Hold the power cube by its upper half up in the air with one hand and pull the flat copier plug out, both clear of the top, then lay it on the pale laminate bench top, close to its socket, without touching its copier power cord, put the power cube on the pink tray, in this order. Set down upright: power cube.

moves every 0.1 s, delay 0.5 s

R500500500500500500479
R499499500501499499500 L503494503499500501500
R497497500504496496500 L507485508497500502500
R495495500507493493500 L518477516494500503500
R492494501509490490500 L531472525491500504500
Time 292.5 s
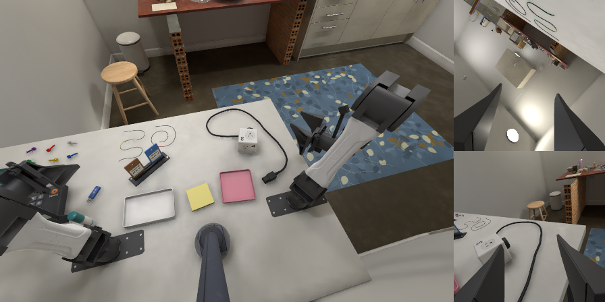C557 R561626367424513564564501577075 L384626322532515594409534525075

R490494501511488489500 L544470531491499505500
R489494501512488488500 L552473532491499505500
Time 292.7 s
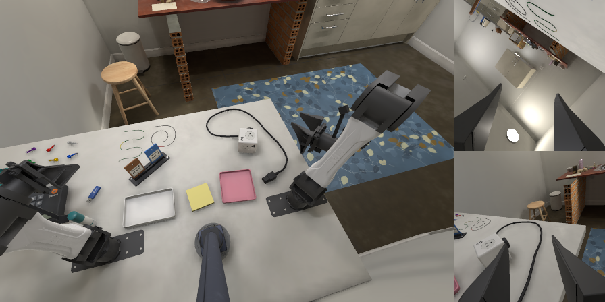C557 R561626367424513563564501577054 L385626322532516594409533525075

R489495501512487487500 L557478529492499505500
R488496502512487487500 L559483526491499506500
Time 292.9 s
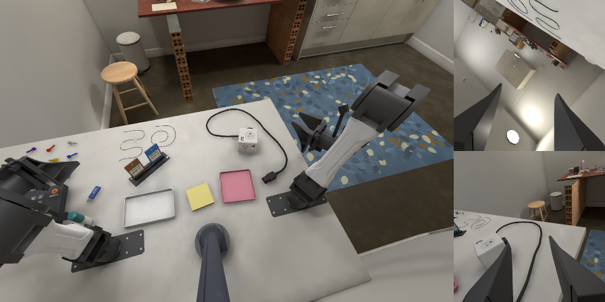C557 R561625367422514561561495579054 L387622325532519593409532525075

R488496502512487487500 L561488525491499506500
R488497502512487487500 L563491524491499506500
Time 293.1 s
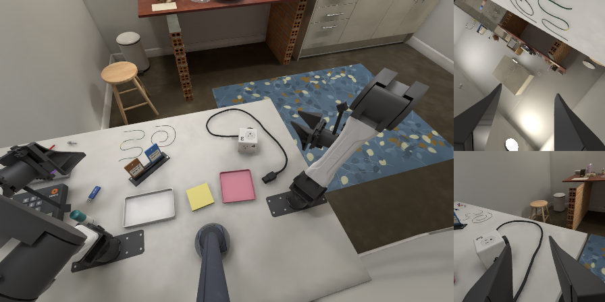C557 R559624368419515556555485582054 L395616330531526591407530523075

R488498503513487487500 L564494522491500505500
R488499503513487487500 L565496519491500506500
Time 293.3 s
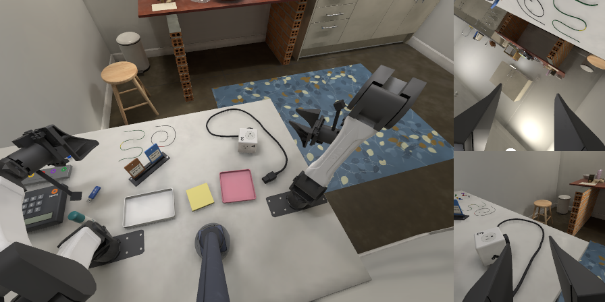C557 R557623368416518551547475585054 L405612336529532590406529520075

R489500503513488487500 L565499517490500506500
R489500503513488486500 L566501515490499506500
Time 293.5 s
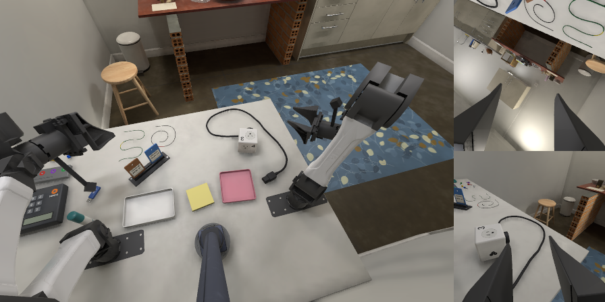C557 R555622369414521546537465586054 L416609341527538588405526518075

R489500504513487486500 L567504512490499506500
R489500504513487486500 L567507509490500506500
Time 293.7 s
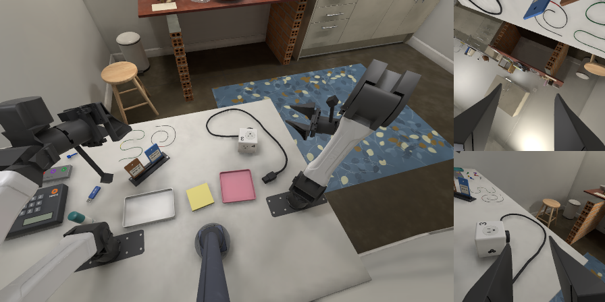C557 R552622369412524540527456586054 L428608345526544586404523516075

R490501504512488488500 L567510507490500506500
R491501503511490489500 L567512506490499506500
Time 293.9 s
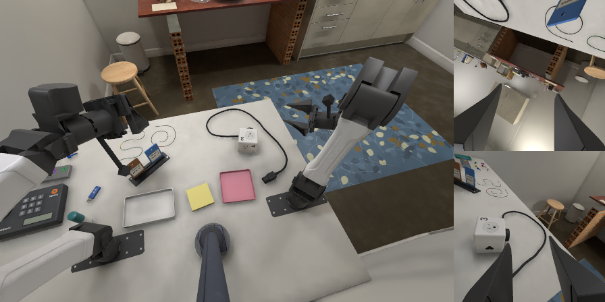C557 R550621370411528536517447583054 L440607349524550583403521515075

R493501503509492491500 L567514504490499506500
R495501502507494493500 L567516502490499506500
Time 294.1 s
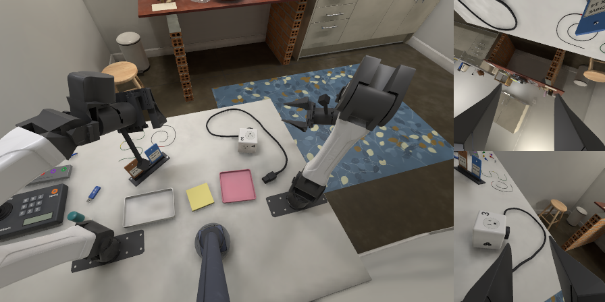C557 R548621370411533531505440580054 L453607351521556580403518513075

R497502501505496495500 L566518499490499506500
L566520496490499506500
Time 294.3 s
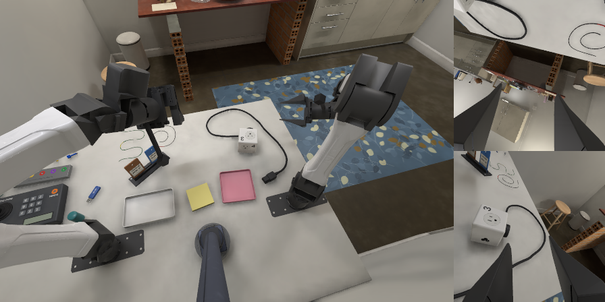C557 R546621371412538527494434575054 L465609353519561577402515513075

L564523493491499506500
L562526491492499506500
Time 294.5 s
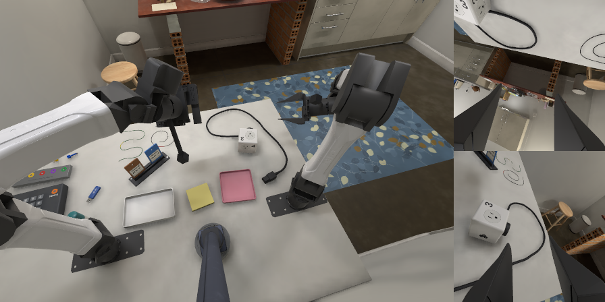C557 R545621372412542524487431571054 L478611354517566573401512512075

L555529491494499505500
L546530492
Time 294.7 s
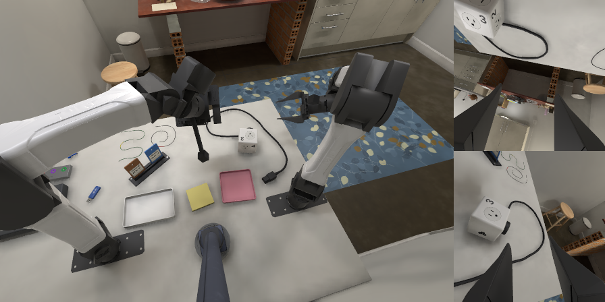C557 R544621372413544523483429568054 L491614354514571569401510511075

L533527495
L521523501
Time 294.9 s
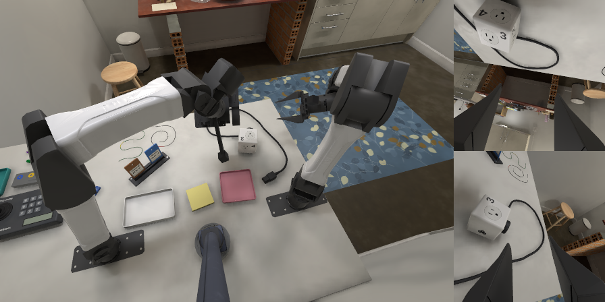C557 R544621372413544523482429568054 L503617353512576564401507510075

L510516503
L504508503500500500500
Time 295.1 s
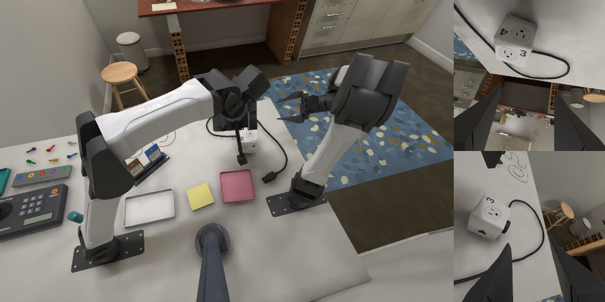C557 R544621372413544523482429568054 L514622352509578561401504509075

hold
hold
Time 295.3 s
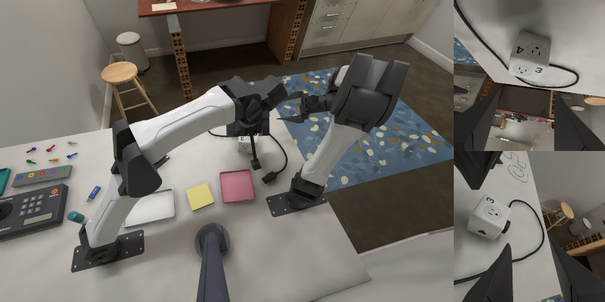C557 R544621372413544523482429568054 L521627350508579560400504509075

L500502502500500500500
L495508505500504503500
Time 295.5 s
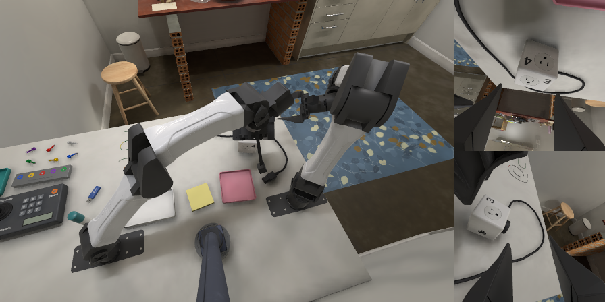C557 R544621372413544523482429568054 L524631351508580560400503509075

L490515508500507506500
L491515510500506505500
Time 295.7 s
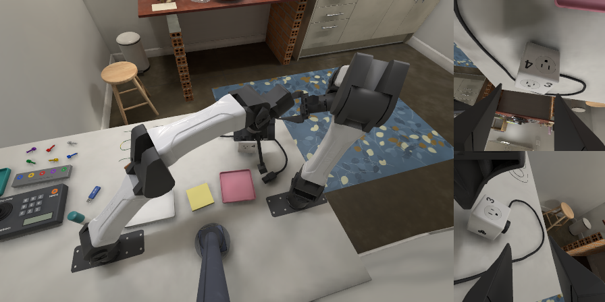C557 R544621372413544523482429568054 L524631351508579560401503509075

L496513511
L500514512
L502517513
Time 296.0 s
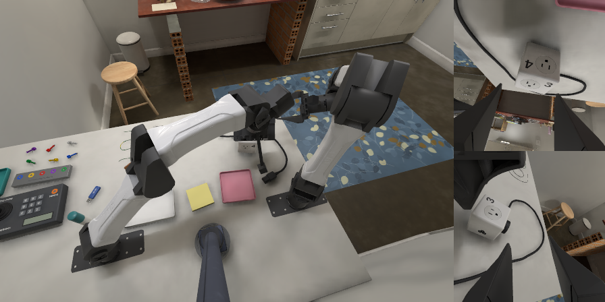C557 R544621372413544523482429568054 L524631351508579560401503510075

L502520514
L502518512
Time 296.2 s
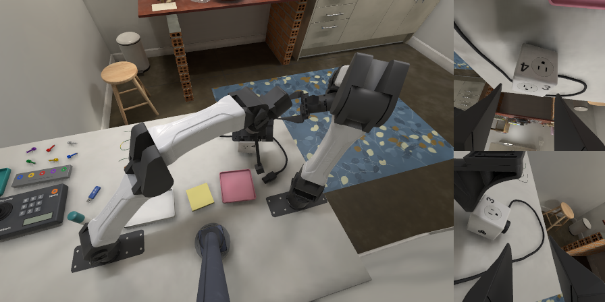C557 R544621372413544523482429568054 L521635353507580560401498514075

L502511508500501500500
L501505504
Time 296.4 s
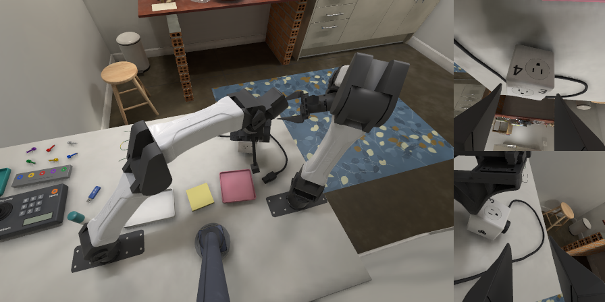C557 R544621372413544523482429568054 L521637355507580560401498515075

L501502502
hold
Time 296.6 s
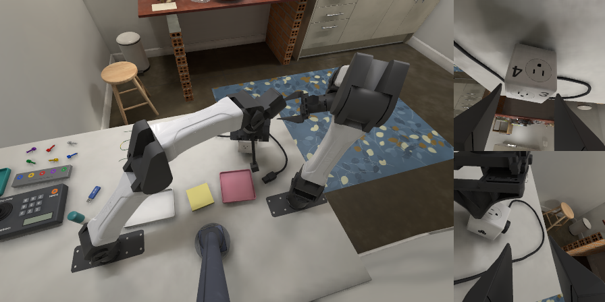C557 R544621372413544523482429568054 L521640358507580560401498515075

L501502500500501500460
L501501500500501500460
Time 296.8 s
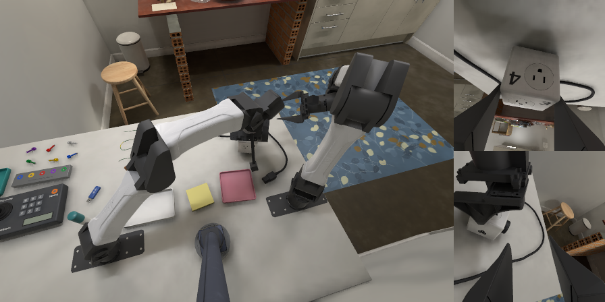C557 R544621372413544523482429568054 L521643360507580560401497515075

L500502501500500500490
L500501501500500500490
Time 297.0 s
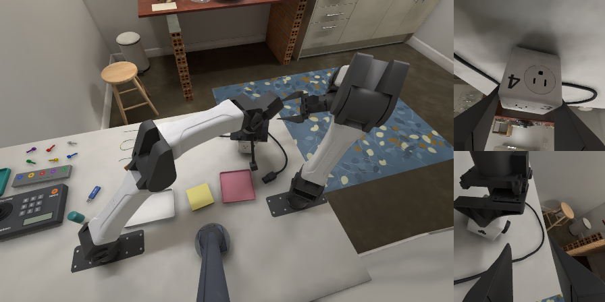C557 R544621372413544523482429568054 L522644360507580560401497516075

L500500500500500500490
L498493499
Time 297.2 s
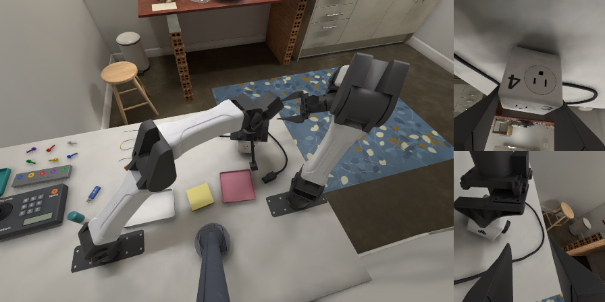C557 R544621372413544523482429568054 L522644360507580560401497516073

L495485498500501501500
L491475497502507506500
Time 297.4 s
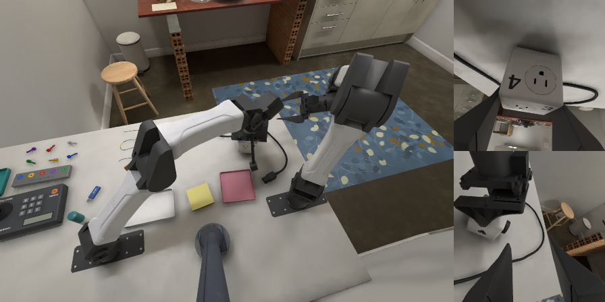C557 R544621372413544523482429568054 L522644360508580560401497516070

L489467498505515511500
L487465501508520515500
R499501500501499499500 L486466502510523518500
R493501497500496499500 L486468502510524519500
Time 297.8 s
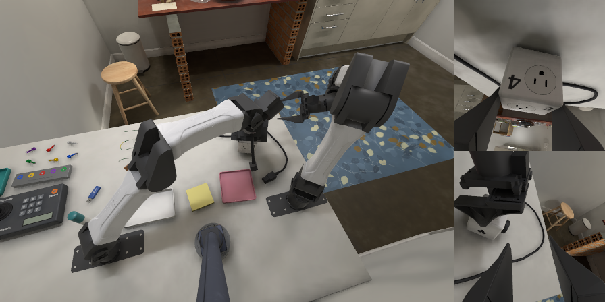C557 R544621372413544523482429568054 L521643359507580559401496516070

R485500494500493499500 L485469502510525520500
R474500489500489499500 L484469503511525520500
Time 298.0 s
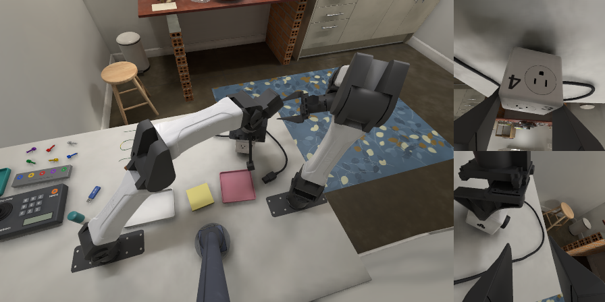C557 R544621372413544523482429568054 L518638358506580559404489525070

R466501486499485499500 L484469504511525519500
R461501484499484499500 L485472504511522517500
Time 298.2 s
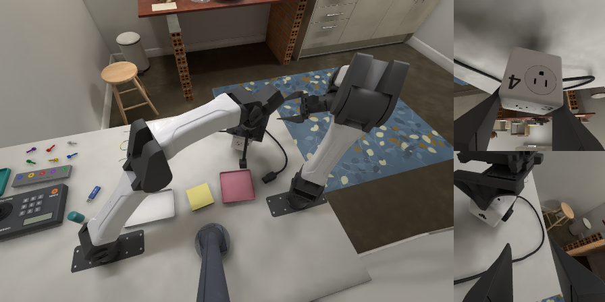C557 R544621372413544523482429568054 L516633358507578562410478538070

R461501483499484499500 L488475504510519515500
R467501486499486499500 L491479504508514511500
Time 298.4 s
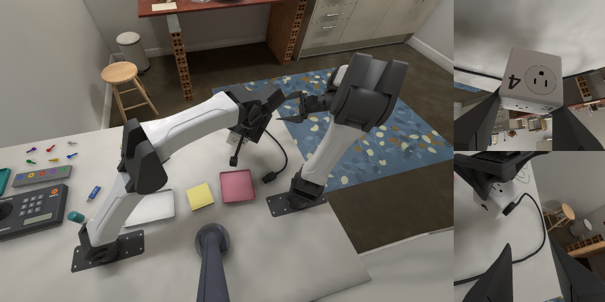C557 R541621371412544520479429567054 L513629357507577564421465551070

R475501490499489499500 L493482505507510508500
R486501494
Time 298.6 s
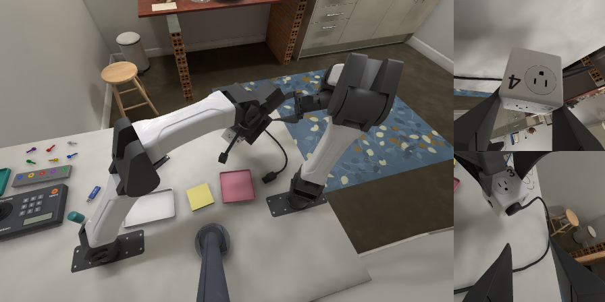C557 R535621369411544512473429565054 L510625357508575566436453561070

R494502497
hold
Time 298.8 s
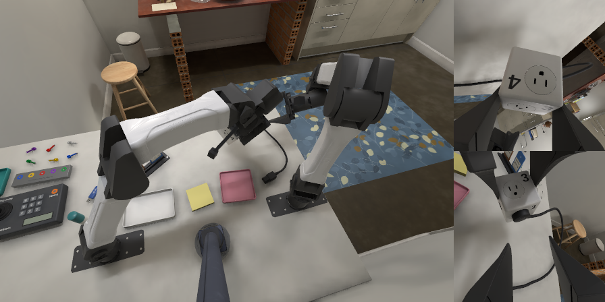C557 R528621366410544502466429562054 L507621356510573568450445567070

R500501500
hold
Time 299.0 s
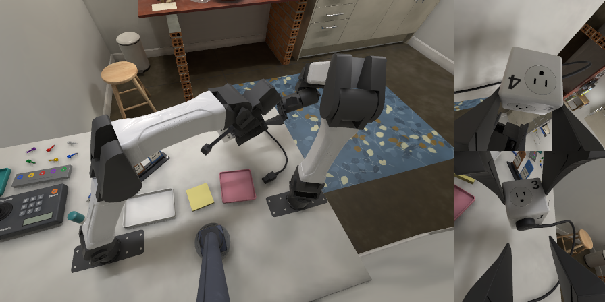C557 R522621364411544495462429560054 L506620356510573568459441569070

R499501500500500499497
R490506499499500499497
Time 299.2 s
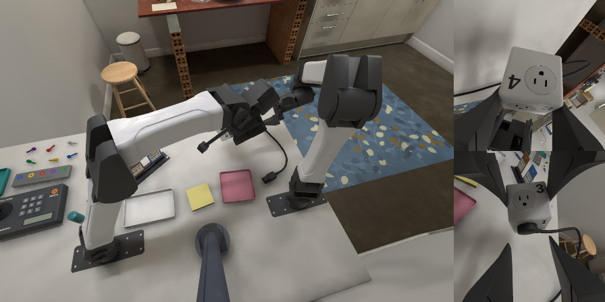C557 R521621363411544493460430559054 L505619356511572568461440570070

R481511498498500499500
R478512497
R481509498499501500500
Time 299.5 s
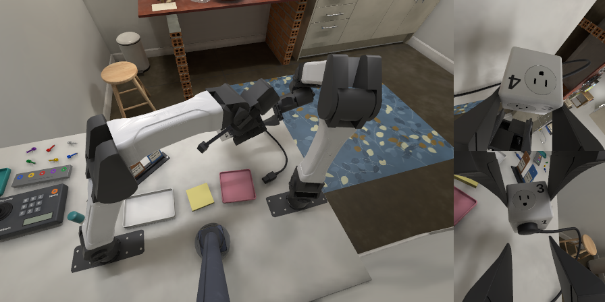C557 R521621363411544493460430559054 L505619356511572568461440570070

R486506499
R490504499
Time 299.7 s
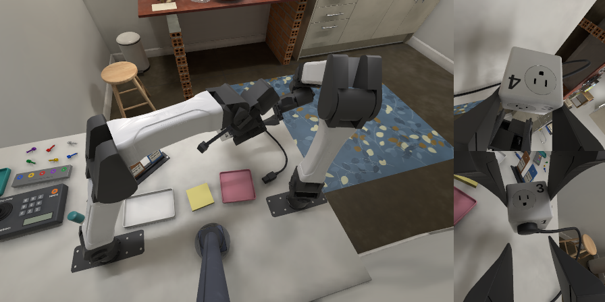C557 R520622363411545493460430559051 L505619356511572568461440570070

hold
hold
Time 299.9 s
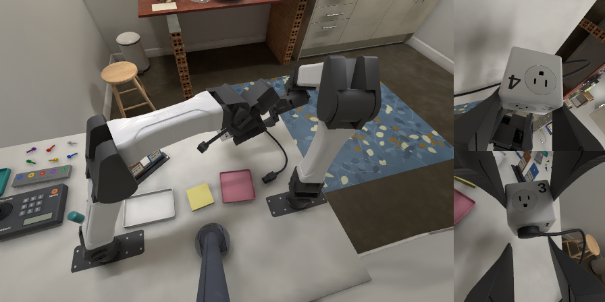C557 R516625362411545492459431560051 L505619356511572568461440570070

hold
R498498501500500501494
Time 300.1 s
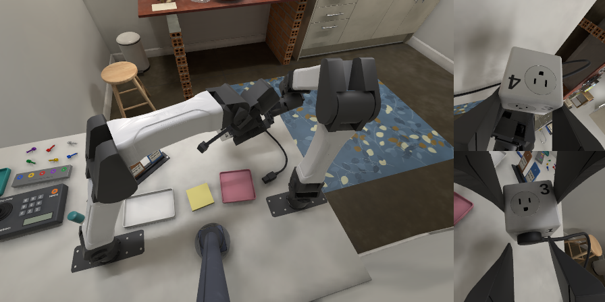C557 R513626362411546493460431561051 L505619356511572568461440570070

R498498502500500501460
R498498502500500501460
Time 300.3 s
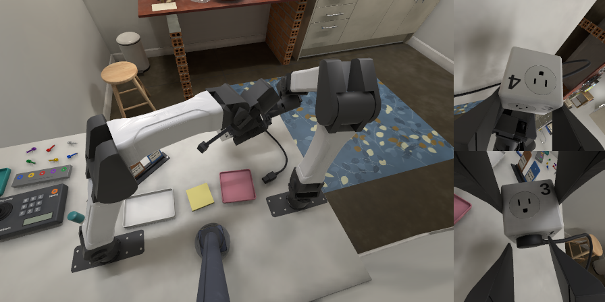C557 R512627362411546493460431561051 L505619356511572568461440570070

R499499501499500501490
R499499501499500501490
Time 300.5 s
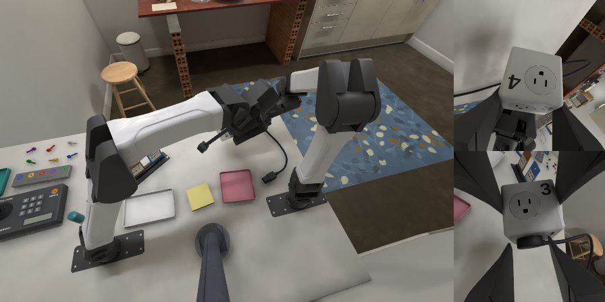C557 R512627362411546492460432561051 L505619356511572568461440570070

R500500502500501500490 L499491504504500500500
R502503507504501498500 L486493499502499507500
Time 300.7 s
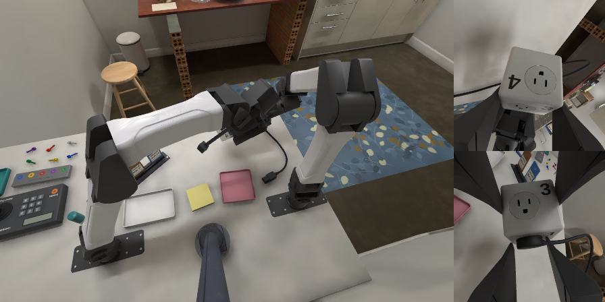C557 R511627362411545492460431561033 L505619356511572568461440570070

R504508512507502496500 L471496494499498515500
R506512516510502494500 L457497489497497522500
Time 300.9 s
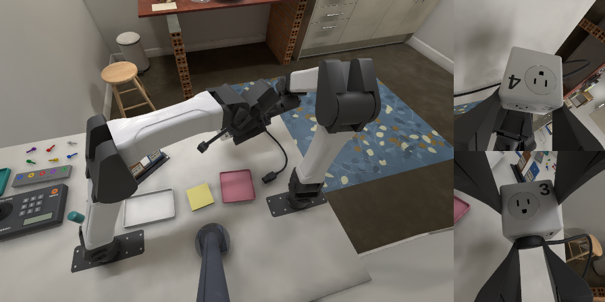C557 R511627362411545492460431561033 L505619356510572568461440570070

R508515521512503492500 L446497484495497528500
R510517525515503490500 L439496481494497532500
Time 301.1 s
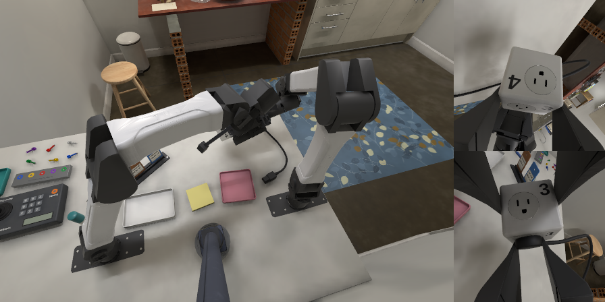C557 R511627362411545492460431561033 L505619356510572568461440570070

R511519528516504489500 L431495478493497537500
R512521529517504489500 L426495475492497540500
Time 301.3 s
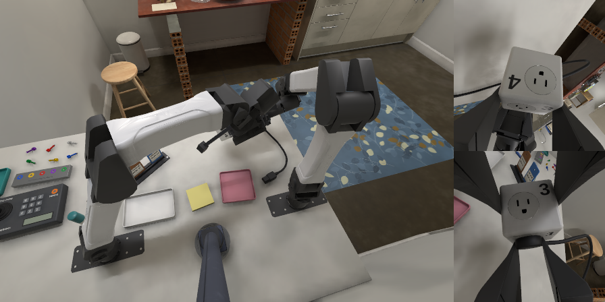C557 R511627363411545493460431560033 L504619356509573568461440570070

R513522530518504488500 L422494473490497542500
R513523531518504487500 L419493471489497544500
R509517524514503490500 L431489477492498537500
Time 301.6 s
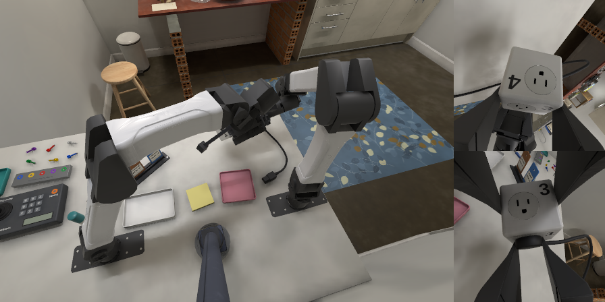C557 R512627363411546493460431560033 L503619356508573568462439570070

R504509512 L465486492
L483490499501501510500
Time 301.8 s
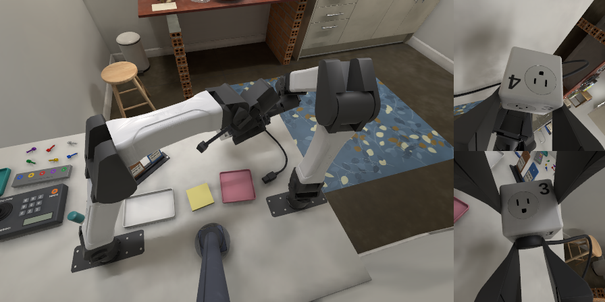C557 R512627364411546494460430560033 L503619356507572569462439569070

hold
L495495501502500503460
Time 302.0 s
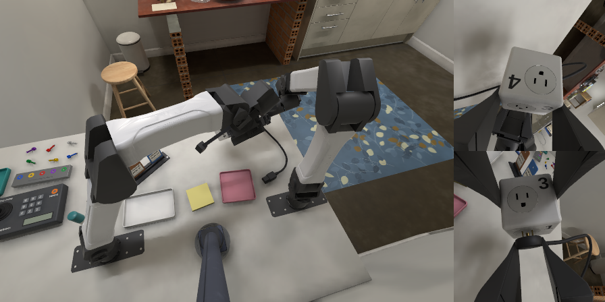C557 R514630368414551500457428555033 L494620353494576564471437572070

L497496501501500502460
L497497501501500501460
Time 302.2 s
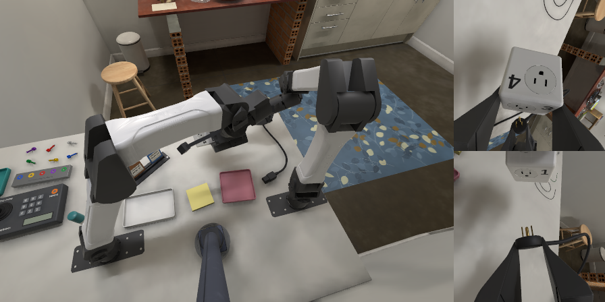C557 R515632371417555505454427550033 L484619349479577560482437575070

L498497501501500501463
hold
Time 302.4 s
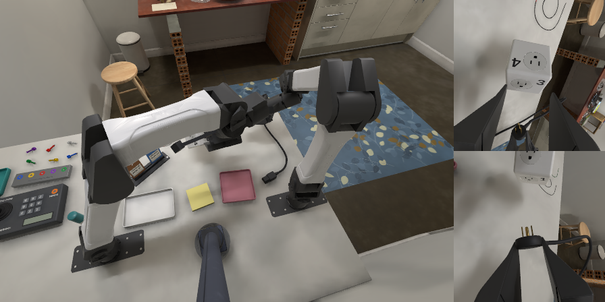C557 R515633372417556506454426550033 L482618349476576560485436575060

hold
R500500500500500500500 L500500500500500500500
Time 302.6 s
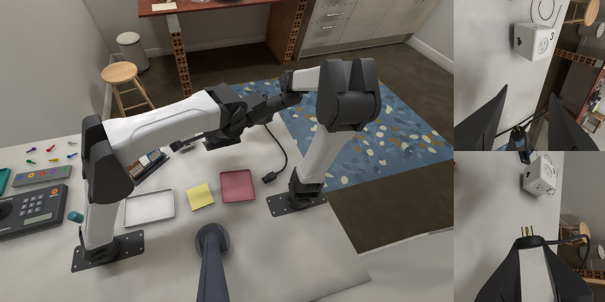C557 R515633372417556506454426550033 L482618349476576561485435575048

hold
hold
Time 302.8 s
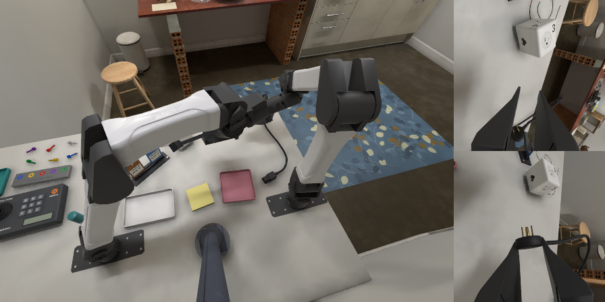C557 R515633372417556506454426550033 L481618349475576561485435575009

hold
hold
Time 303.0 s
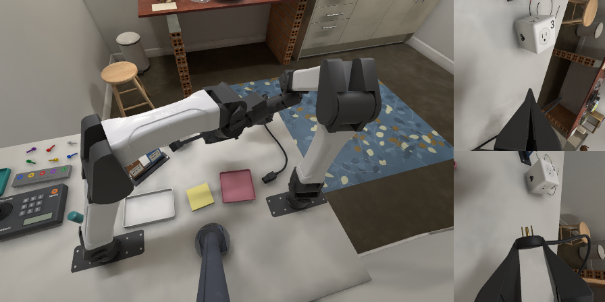C557 R515633372417556506454426550033 L481617349475575561485435575000

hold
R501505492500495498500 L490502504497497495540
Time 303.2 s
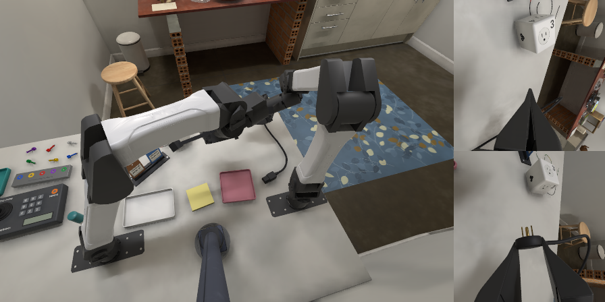C557 R515633372417556505454426550033 L481618349475575561485435575000

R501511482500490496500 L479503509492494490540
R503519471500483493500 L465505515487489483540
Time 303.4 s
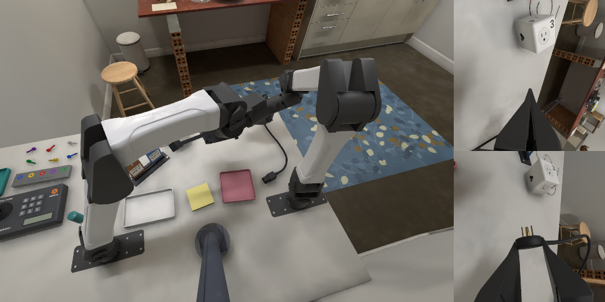C557 R515633372417556505454426550033 L481618349475575561485435575000

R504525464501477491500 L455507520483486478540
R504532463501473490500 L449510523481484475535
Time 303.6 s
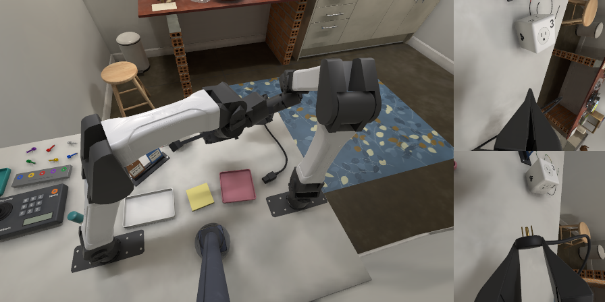C557 R515633372417556506454426550033 L481617349475575561485435575000

R504535467501473490500 L450513523480485475500
R503534477501477491500 L456517521482486477500
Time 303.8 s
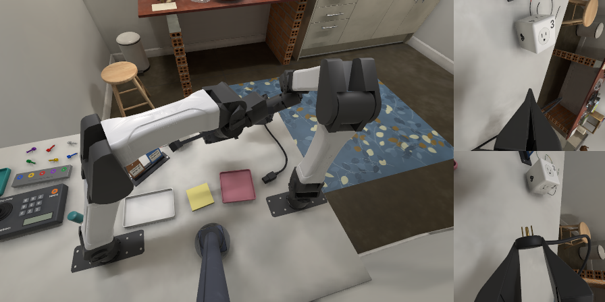C557 R515634370418557503451427548033 L479618350476578558482437576011

R502530486500482493500 L466519518485488480500
R501523493500488495500 L479521513488491485500
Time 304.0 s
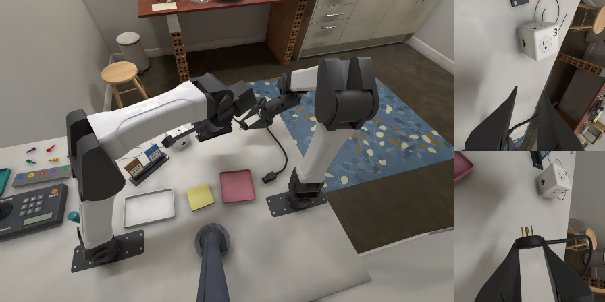C557 R516638364421561493442430542033 L472619353481585549469447579051

R500515497 L489519508491494489500
R500508499 L496512504495497494500
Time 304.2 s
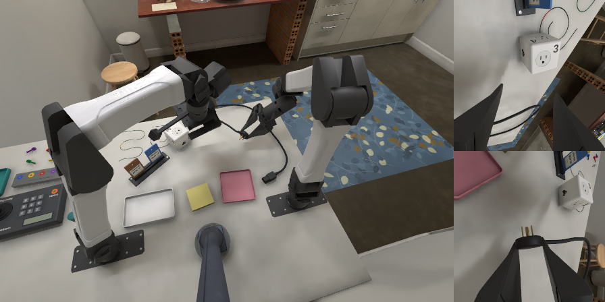C557 R516644357428566480431434531033 L463621358491593537453464580075

hold
hold
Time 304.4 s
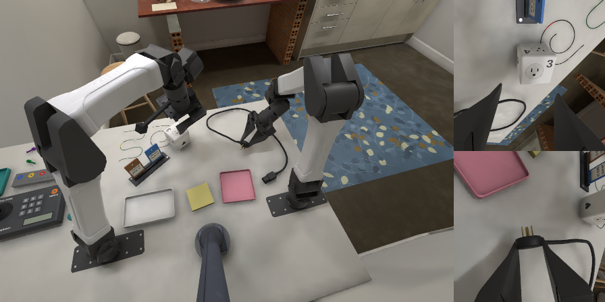C557 R517650353435570471424438520033 L455624362502597526442480579075

hold
R501501501501499500513 L504509503
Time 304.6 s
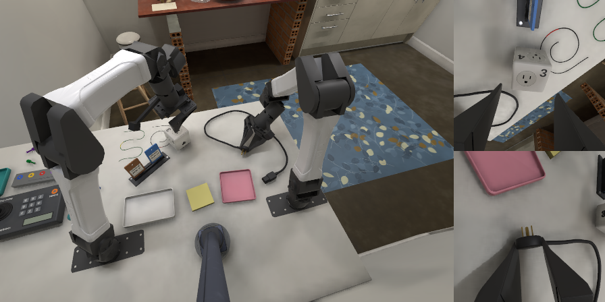C557 R517654352439572467421441515033 L451628364510598519436492576075

R501499501 L506516505
L506519506
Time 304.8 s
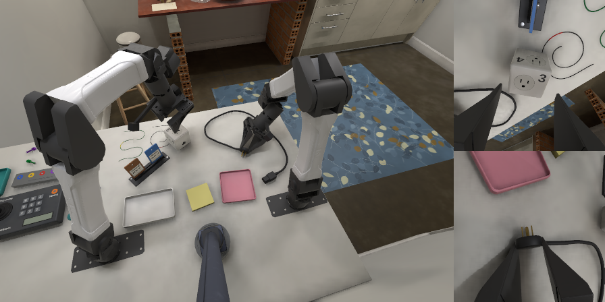C557 R517655352439572466421441515033 L451630364513598517434496575075

R505502500 L505518504
R509498502502498497500 L504520504
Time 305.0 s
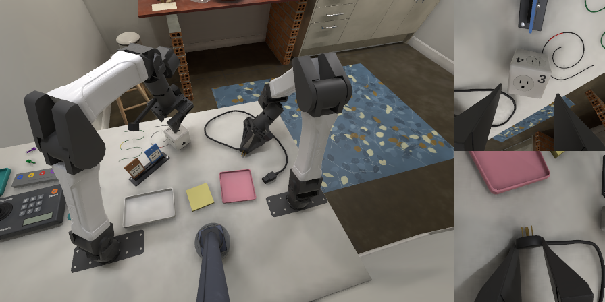C557 R517655352439572466421441515033 L451630364513598517434496575075

R515491505503498496506 L504523504
R526480510505498495500 L504524504
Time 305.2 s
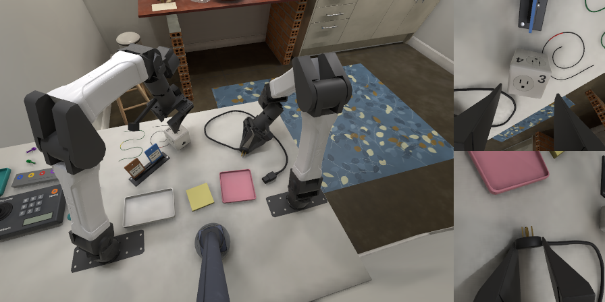C557 R516654352437570466423439516046 L451632365513598517435496575075

R538471513506498495500 L504521503
R547466514506497494500 L503514502
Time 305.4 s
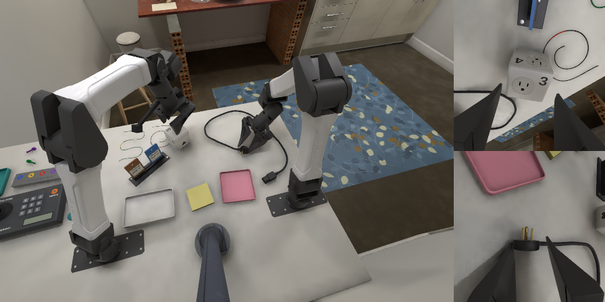C557 R516654352437570466423439516046 L452635366513598517435496576075

R549466513506497494500
R543472510505498495500
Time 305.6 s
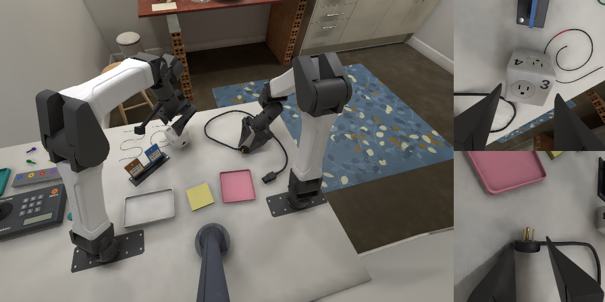C557 R518653353439572466421440515052 L453639367513598517435496576075

R534479506504498497500
R520488503
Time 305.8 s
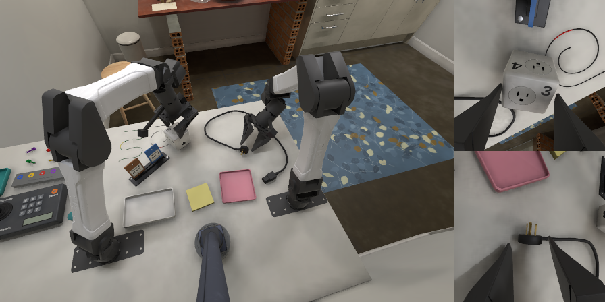C557 R523649355441575468419442512052 L453643367513598517435496576075

hold
hold
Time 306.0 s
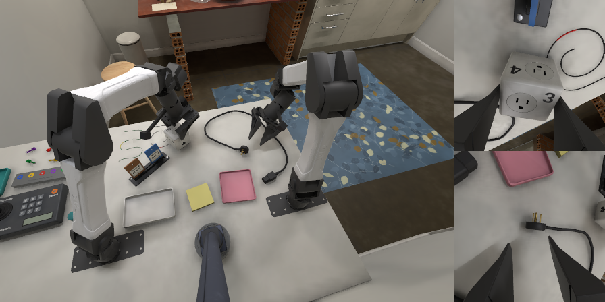C557 R532643358445578470417445509052 L454645368513598517435496576075

R501499499
L501502500500500500460
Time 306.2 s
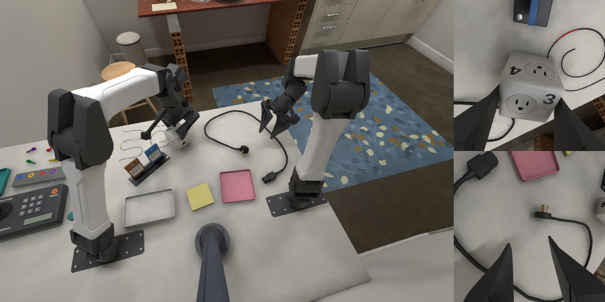C557 R539638360447580472416447506052 L454645368513598517435496576075

L501502500500500500460
L500502500500499500460
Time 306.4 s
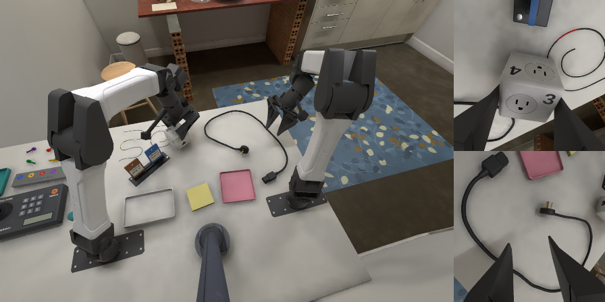C557 R542636360448581473415447505052 L454645368513598517435496576075

L500502500500499500490
L501501500500500500490
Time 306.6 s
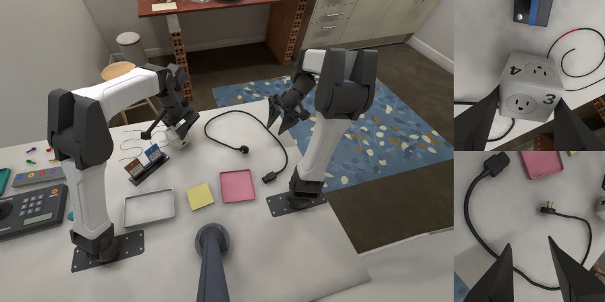C557 R543636360448581473415447505052 L454645368513598517435496576075

L503493498500500500490
L508484494
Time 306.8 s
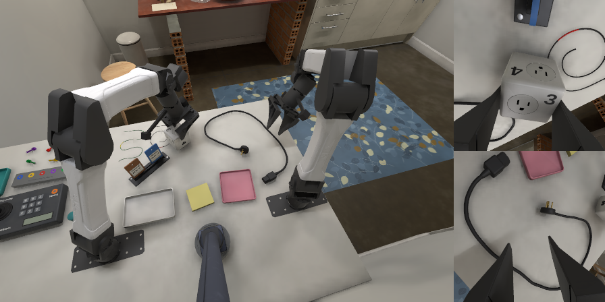C557 R543636360448581473415447505052 L454645368513598517435496576070

L521475483500502500500
L535470471501505500500
L545472463501510500500
L549478459500514500500
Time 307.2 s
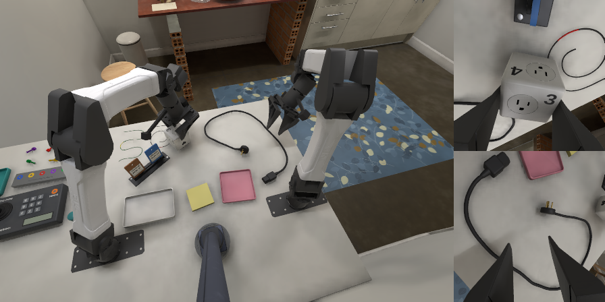C557 R543636360448581473415447505052 L454645368513598517435496576070

L551483457500516500500
L552487455500517500500
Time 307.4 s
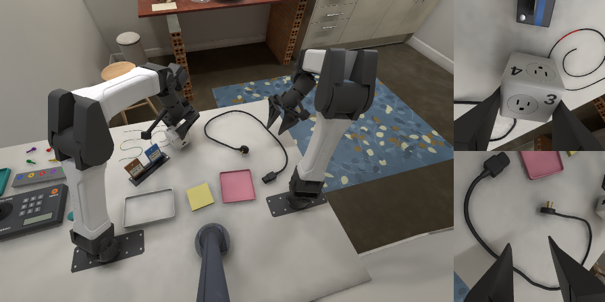C557 R543636360448581473415447505052 L456642366513598516435496576070

L551491455500517500500
L551494455501517500500
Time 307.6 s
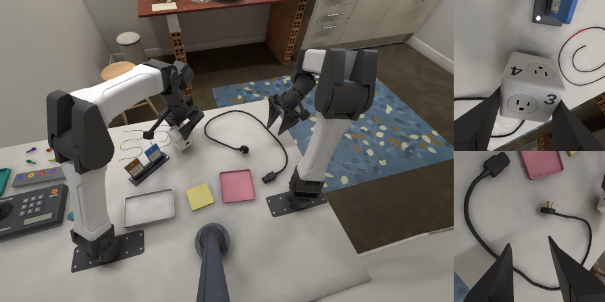C557 R543636360448581473415447505052 L463637360513598516439496579070

L551499455500517500500
L550504456500516501500
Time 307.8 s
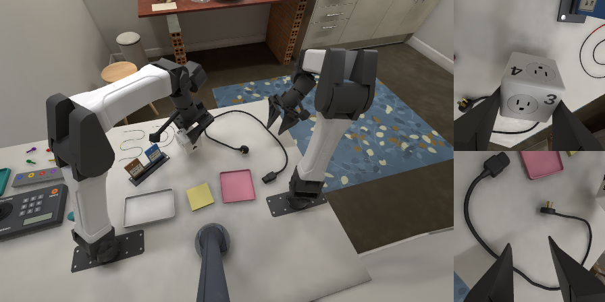C557 R543636360448581473415447505052 L472634352515598514447496585070

L544508461500511501500
L538510466
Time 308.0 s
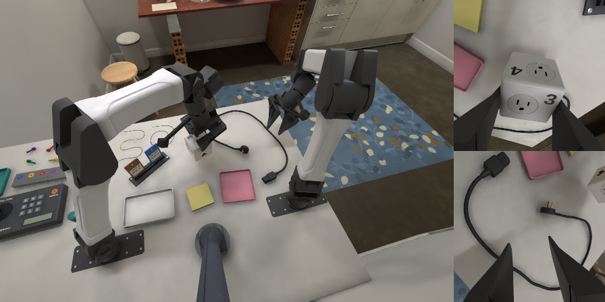C557 R543636360448581473415447505052 L482632344516598512457496590070

L527512477
L518512486
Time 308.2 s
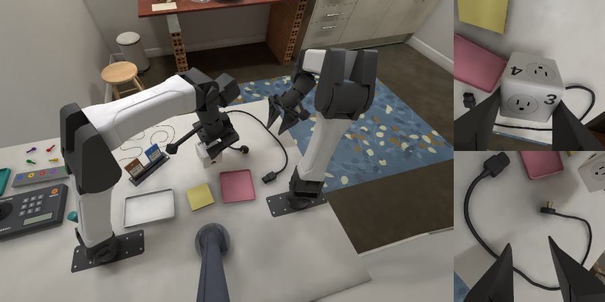C557 R543636360448581473415447505052 L492631336518598510467496594070

L509508494
hold
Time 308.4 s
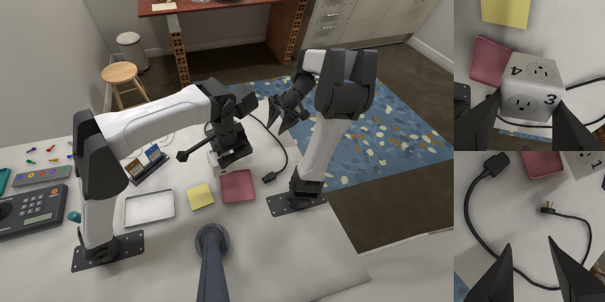C557 R543636360448581473415447505052 L501632328518598508477496597070

hold
hold
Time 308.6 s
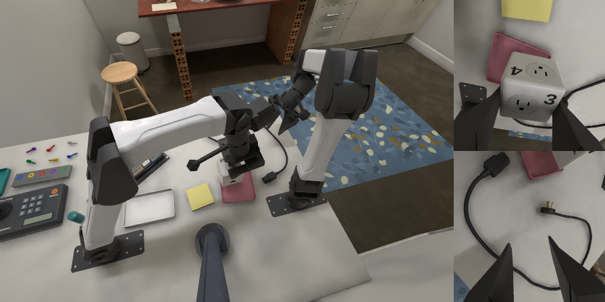C557 R543636360448581473415447505052 L507635321518598507480496598070

L502509502
L504517502502499500500
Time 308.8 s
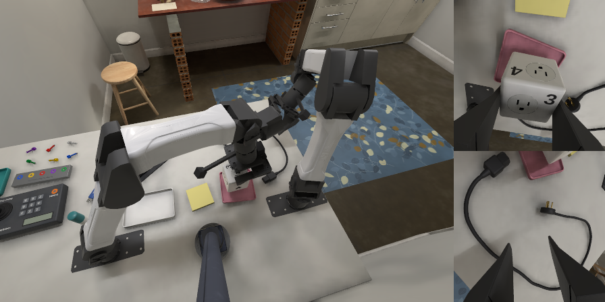C557 R543636360448581473415447505052 L510637319518598507480496598070

L504518502
L502514502
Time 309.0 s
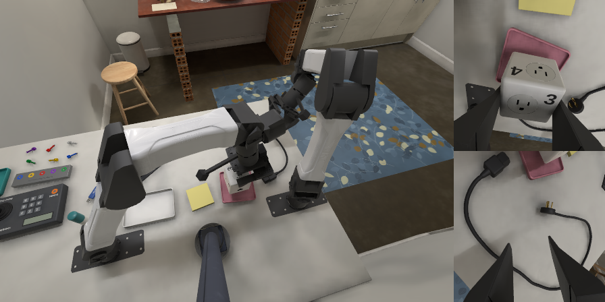C557 R543636360448581473415447505052 L510637319518598507480497598070

L501511500
L500509499500500501500
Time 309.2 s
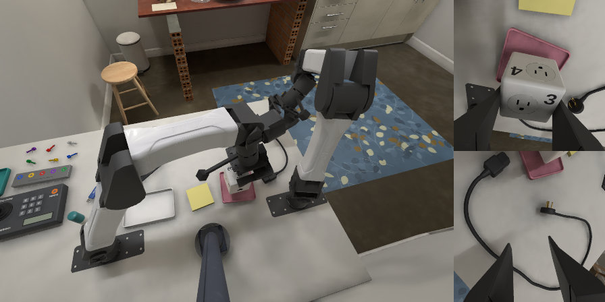C557 R543636360448581473415447505052 L511638319518598507480497598070

hold
L500507500
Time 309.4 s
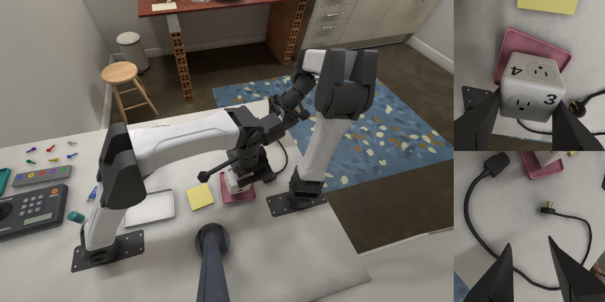C557 R543636360448581473415447505052 L511642319518598508480495598070

hold
hold
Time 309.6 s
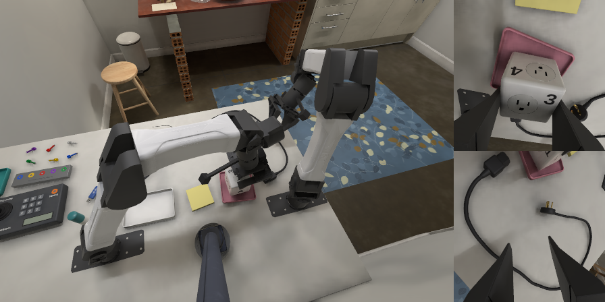C557 R543636360448581473415447505052 L511643319518598508480495598070

L500504500
L500502500500500500510
L500502500
L500500500
L499493500
L498484499501500499500
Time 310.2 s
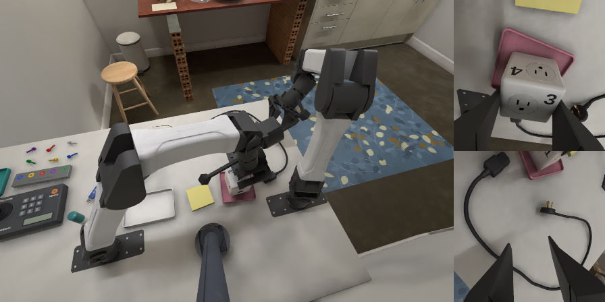C557 R543636360448581473415447505052 L511644319518598508480495598070

L496469498501500498500
L495456498502500497500
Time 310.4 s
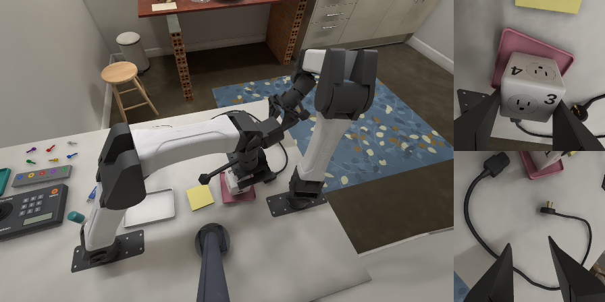C557 R543636360448581473415447505052 L511644319518598508480496598075

L495448498502500496500
L494448498502500496500
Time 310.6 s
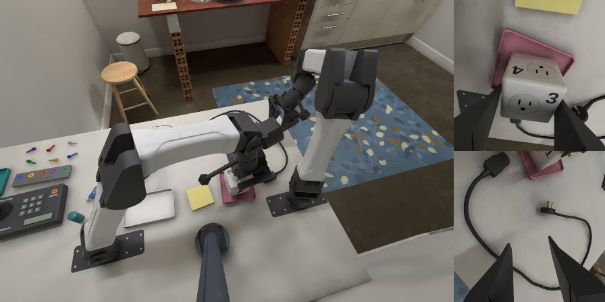C557 R543636360448581473415447505052 L511644319518598508480495598075

L494455497502500497500
L495467498
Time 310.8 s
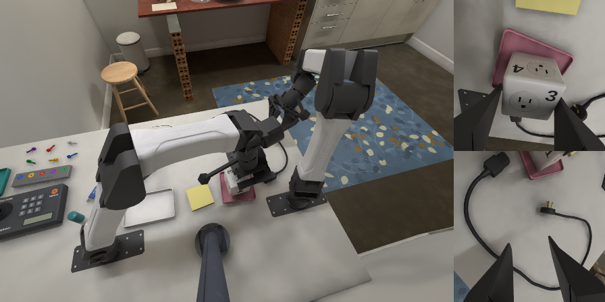C557 R543636360448581473415447505052 L511641319519598509480495598075

L497480499501500499500
L499491499
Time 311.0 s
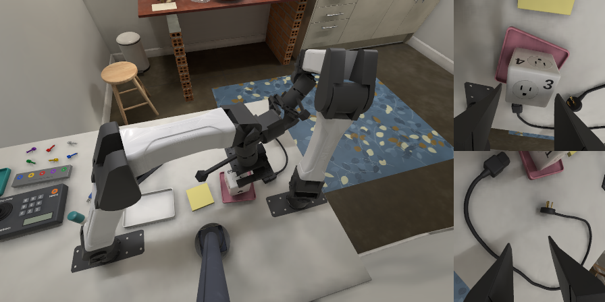C557 R543636360448581473415447505052 L510632318521597510480495598075

L499498500
hold
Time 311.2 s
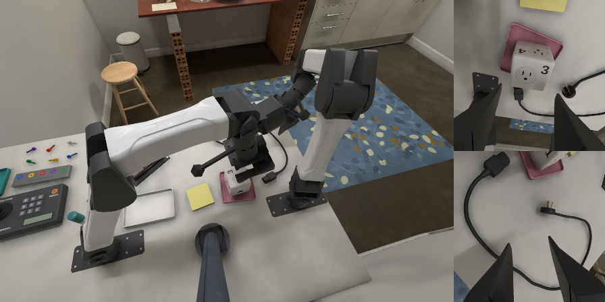C557 R543636360448581473415447505052 L509623318524597511479494598075

hold
hold
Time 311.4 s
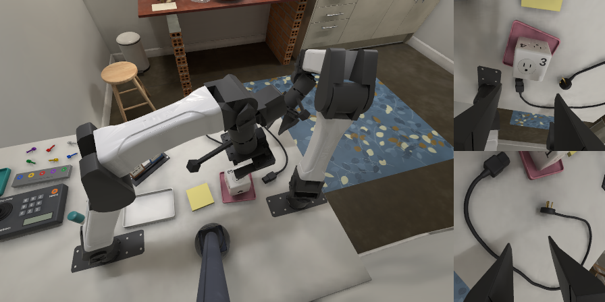C557 R543636360448581473415447505052 L508617318525596512479493598075

hold
hold
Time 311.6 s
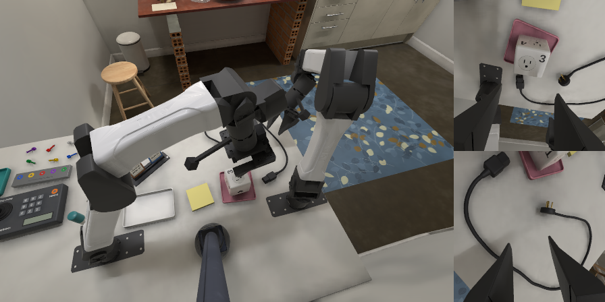C557 R543636360448581473415447505052 L508616318525596512479493598075

hold
hold
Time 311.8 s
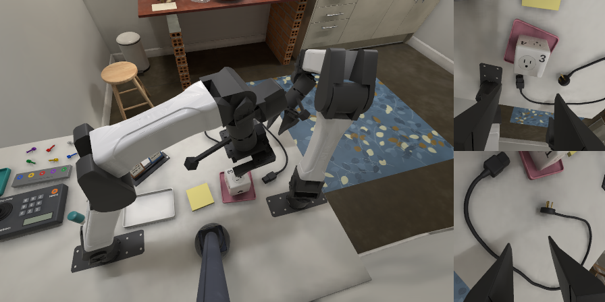C557 R543636360448581473415447505052 L508616318525596512479493598075

hold
hold
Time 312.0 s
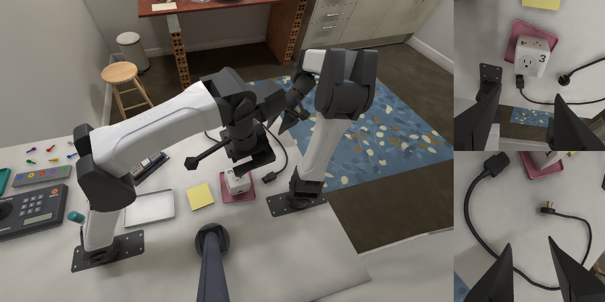C557 R543636360448581473415447505052 L508616318525596512479493598075

hold
hold
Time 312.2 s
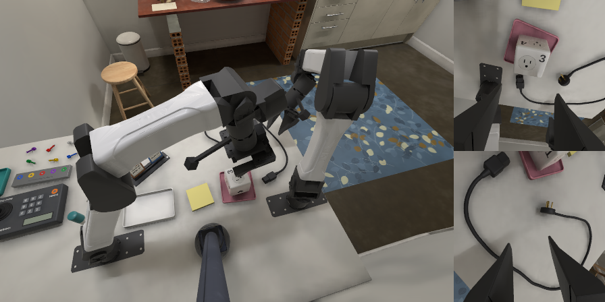C557 R543636360448581473415447505052 L508616318525596512479493598075

hold
hold
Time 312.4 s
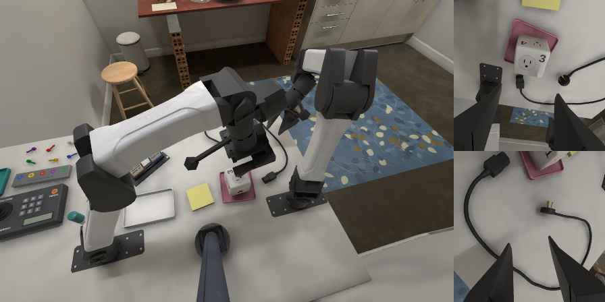C557 R543636360448581473415447505052 L508616318525596512479493598075

done
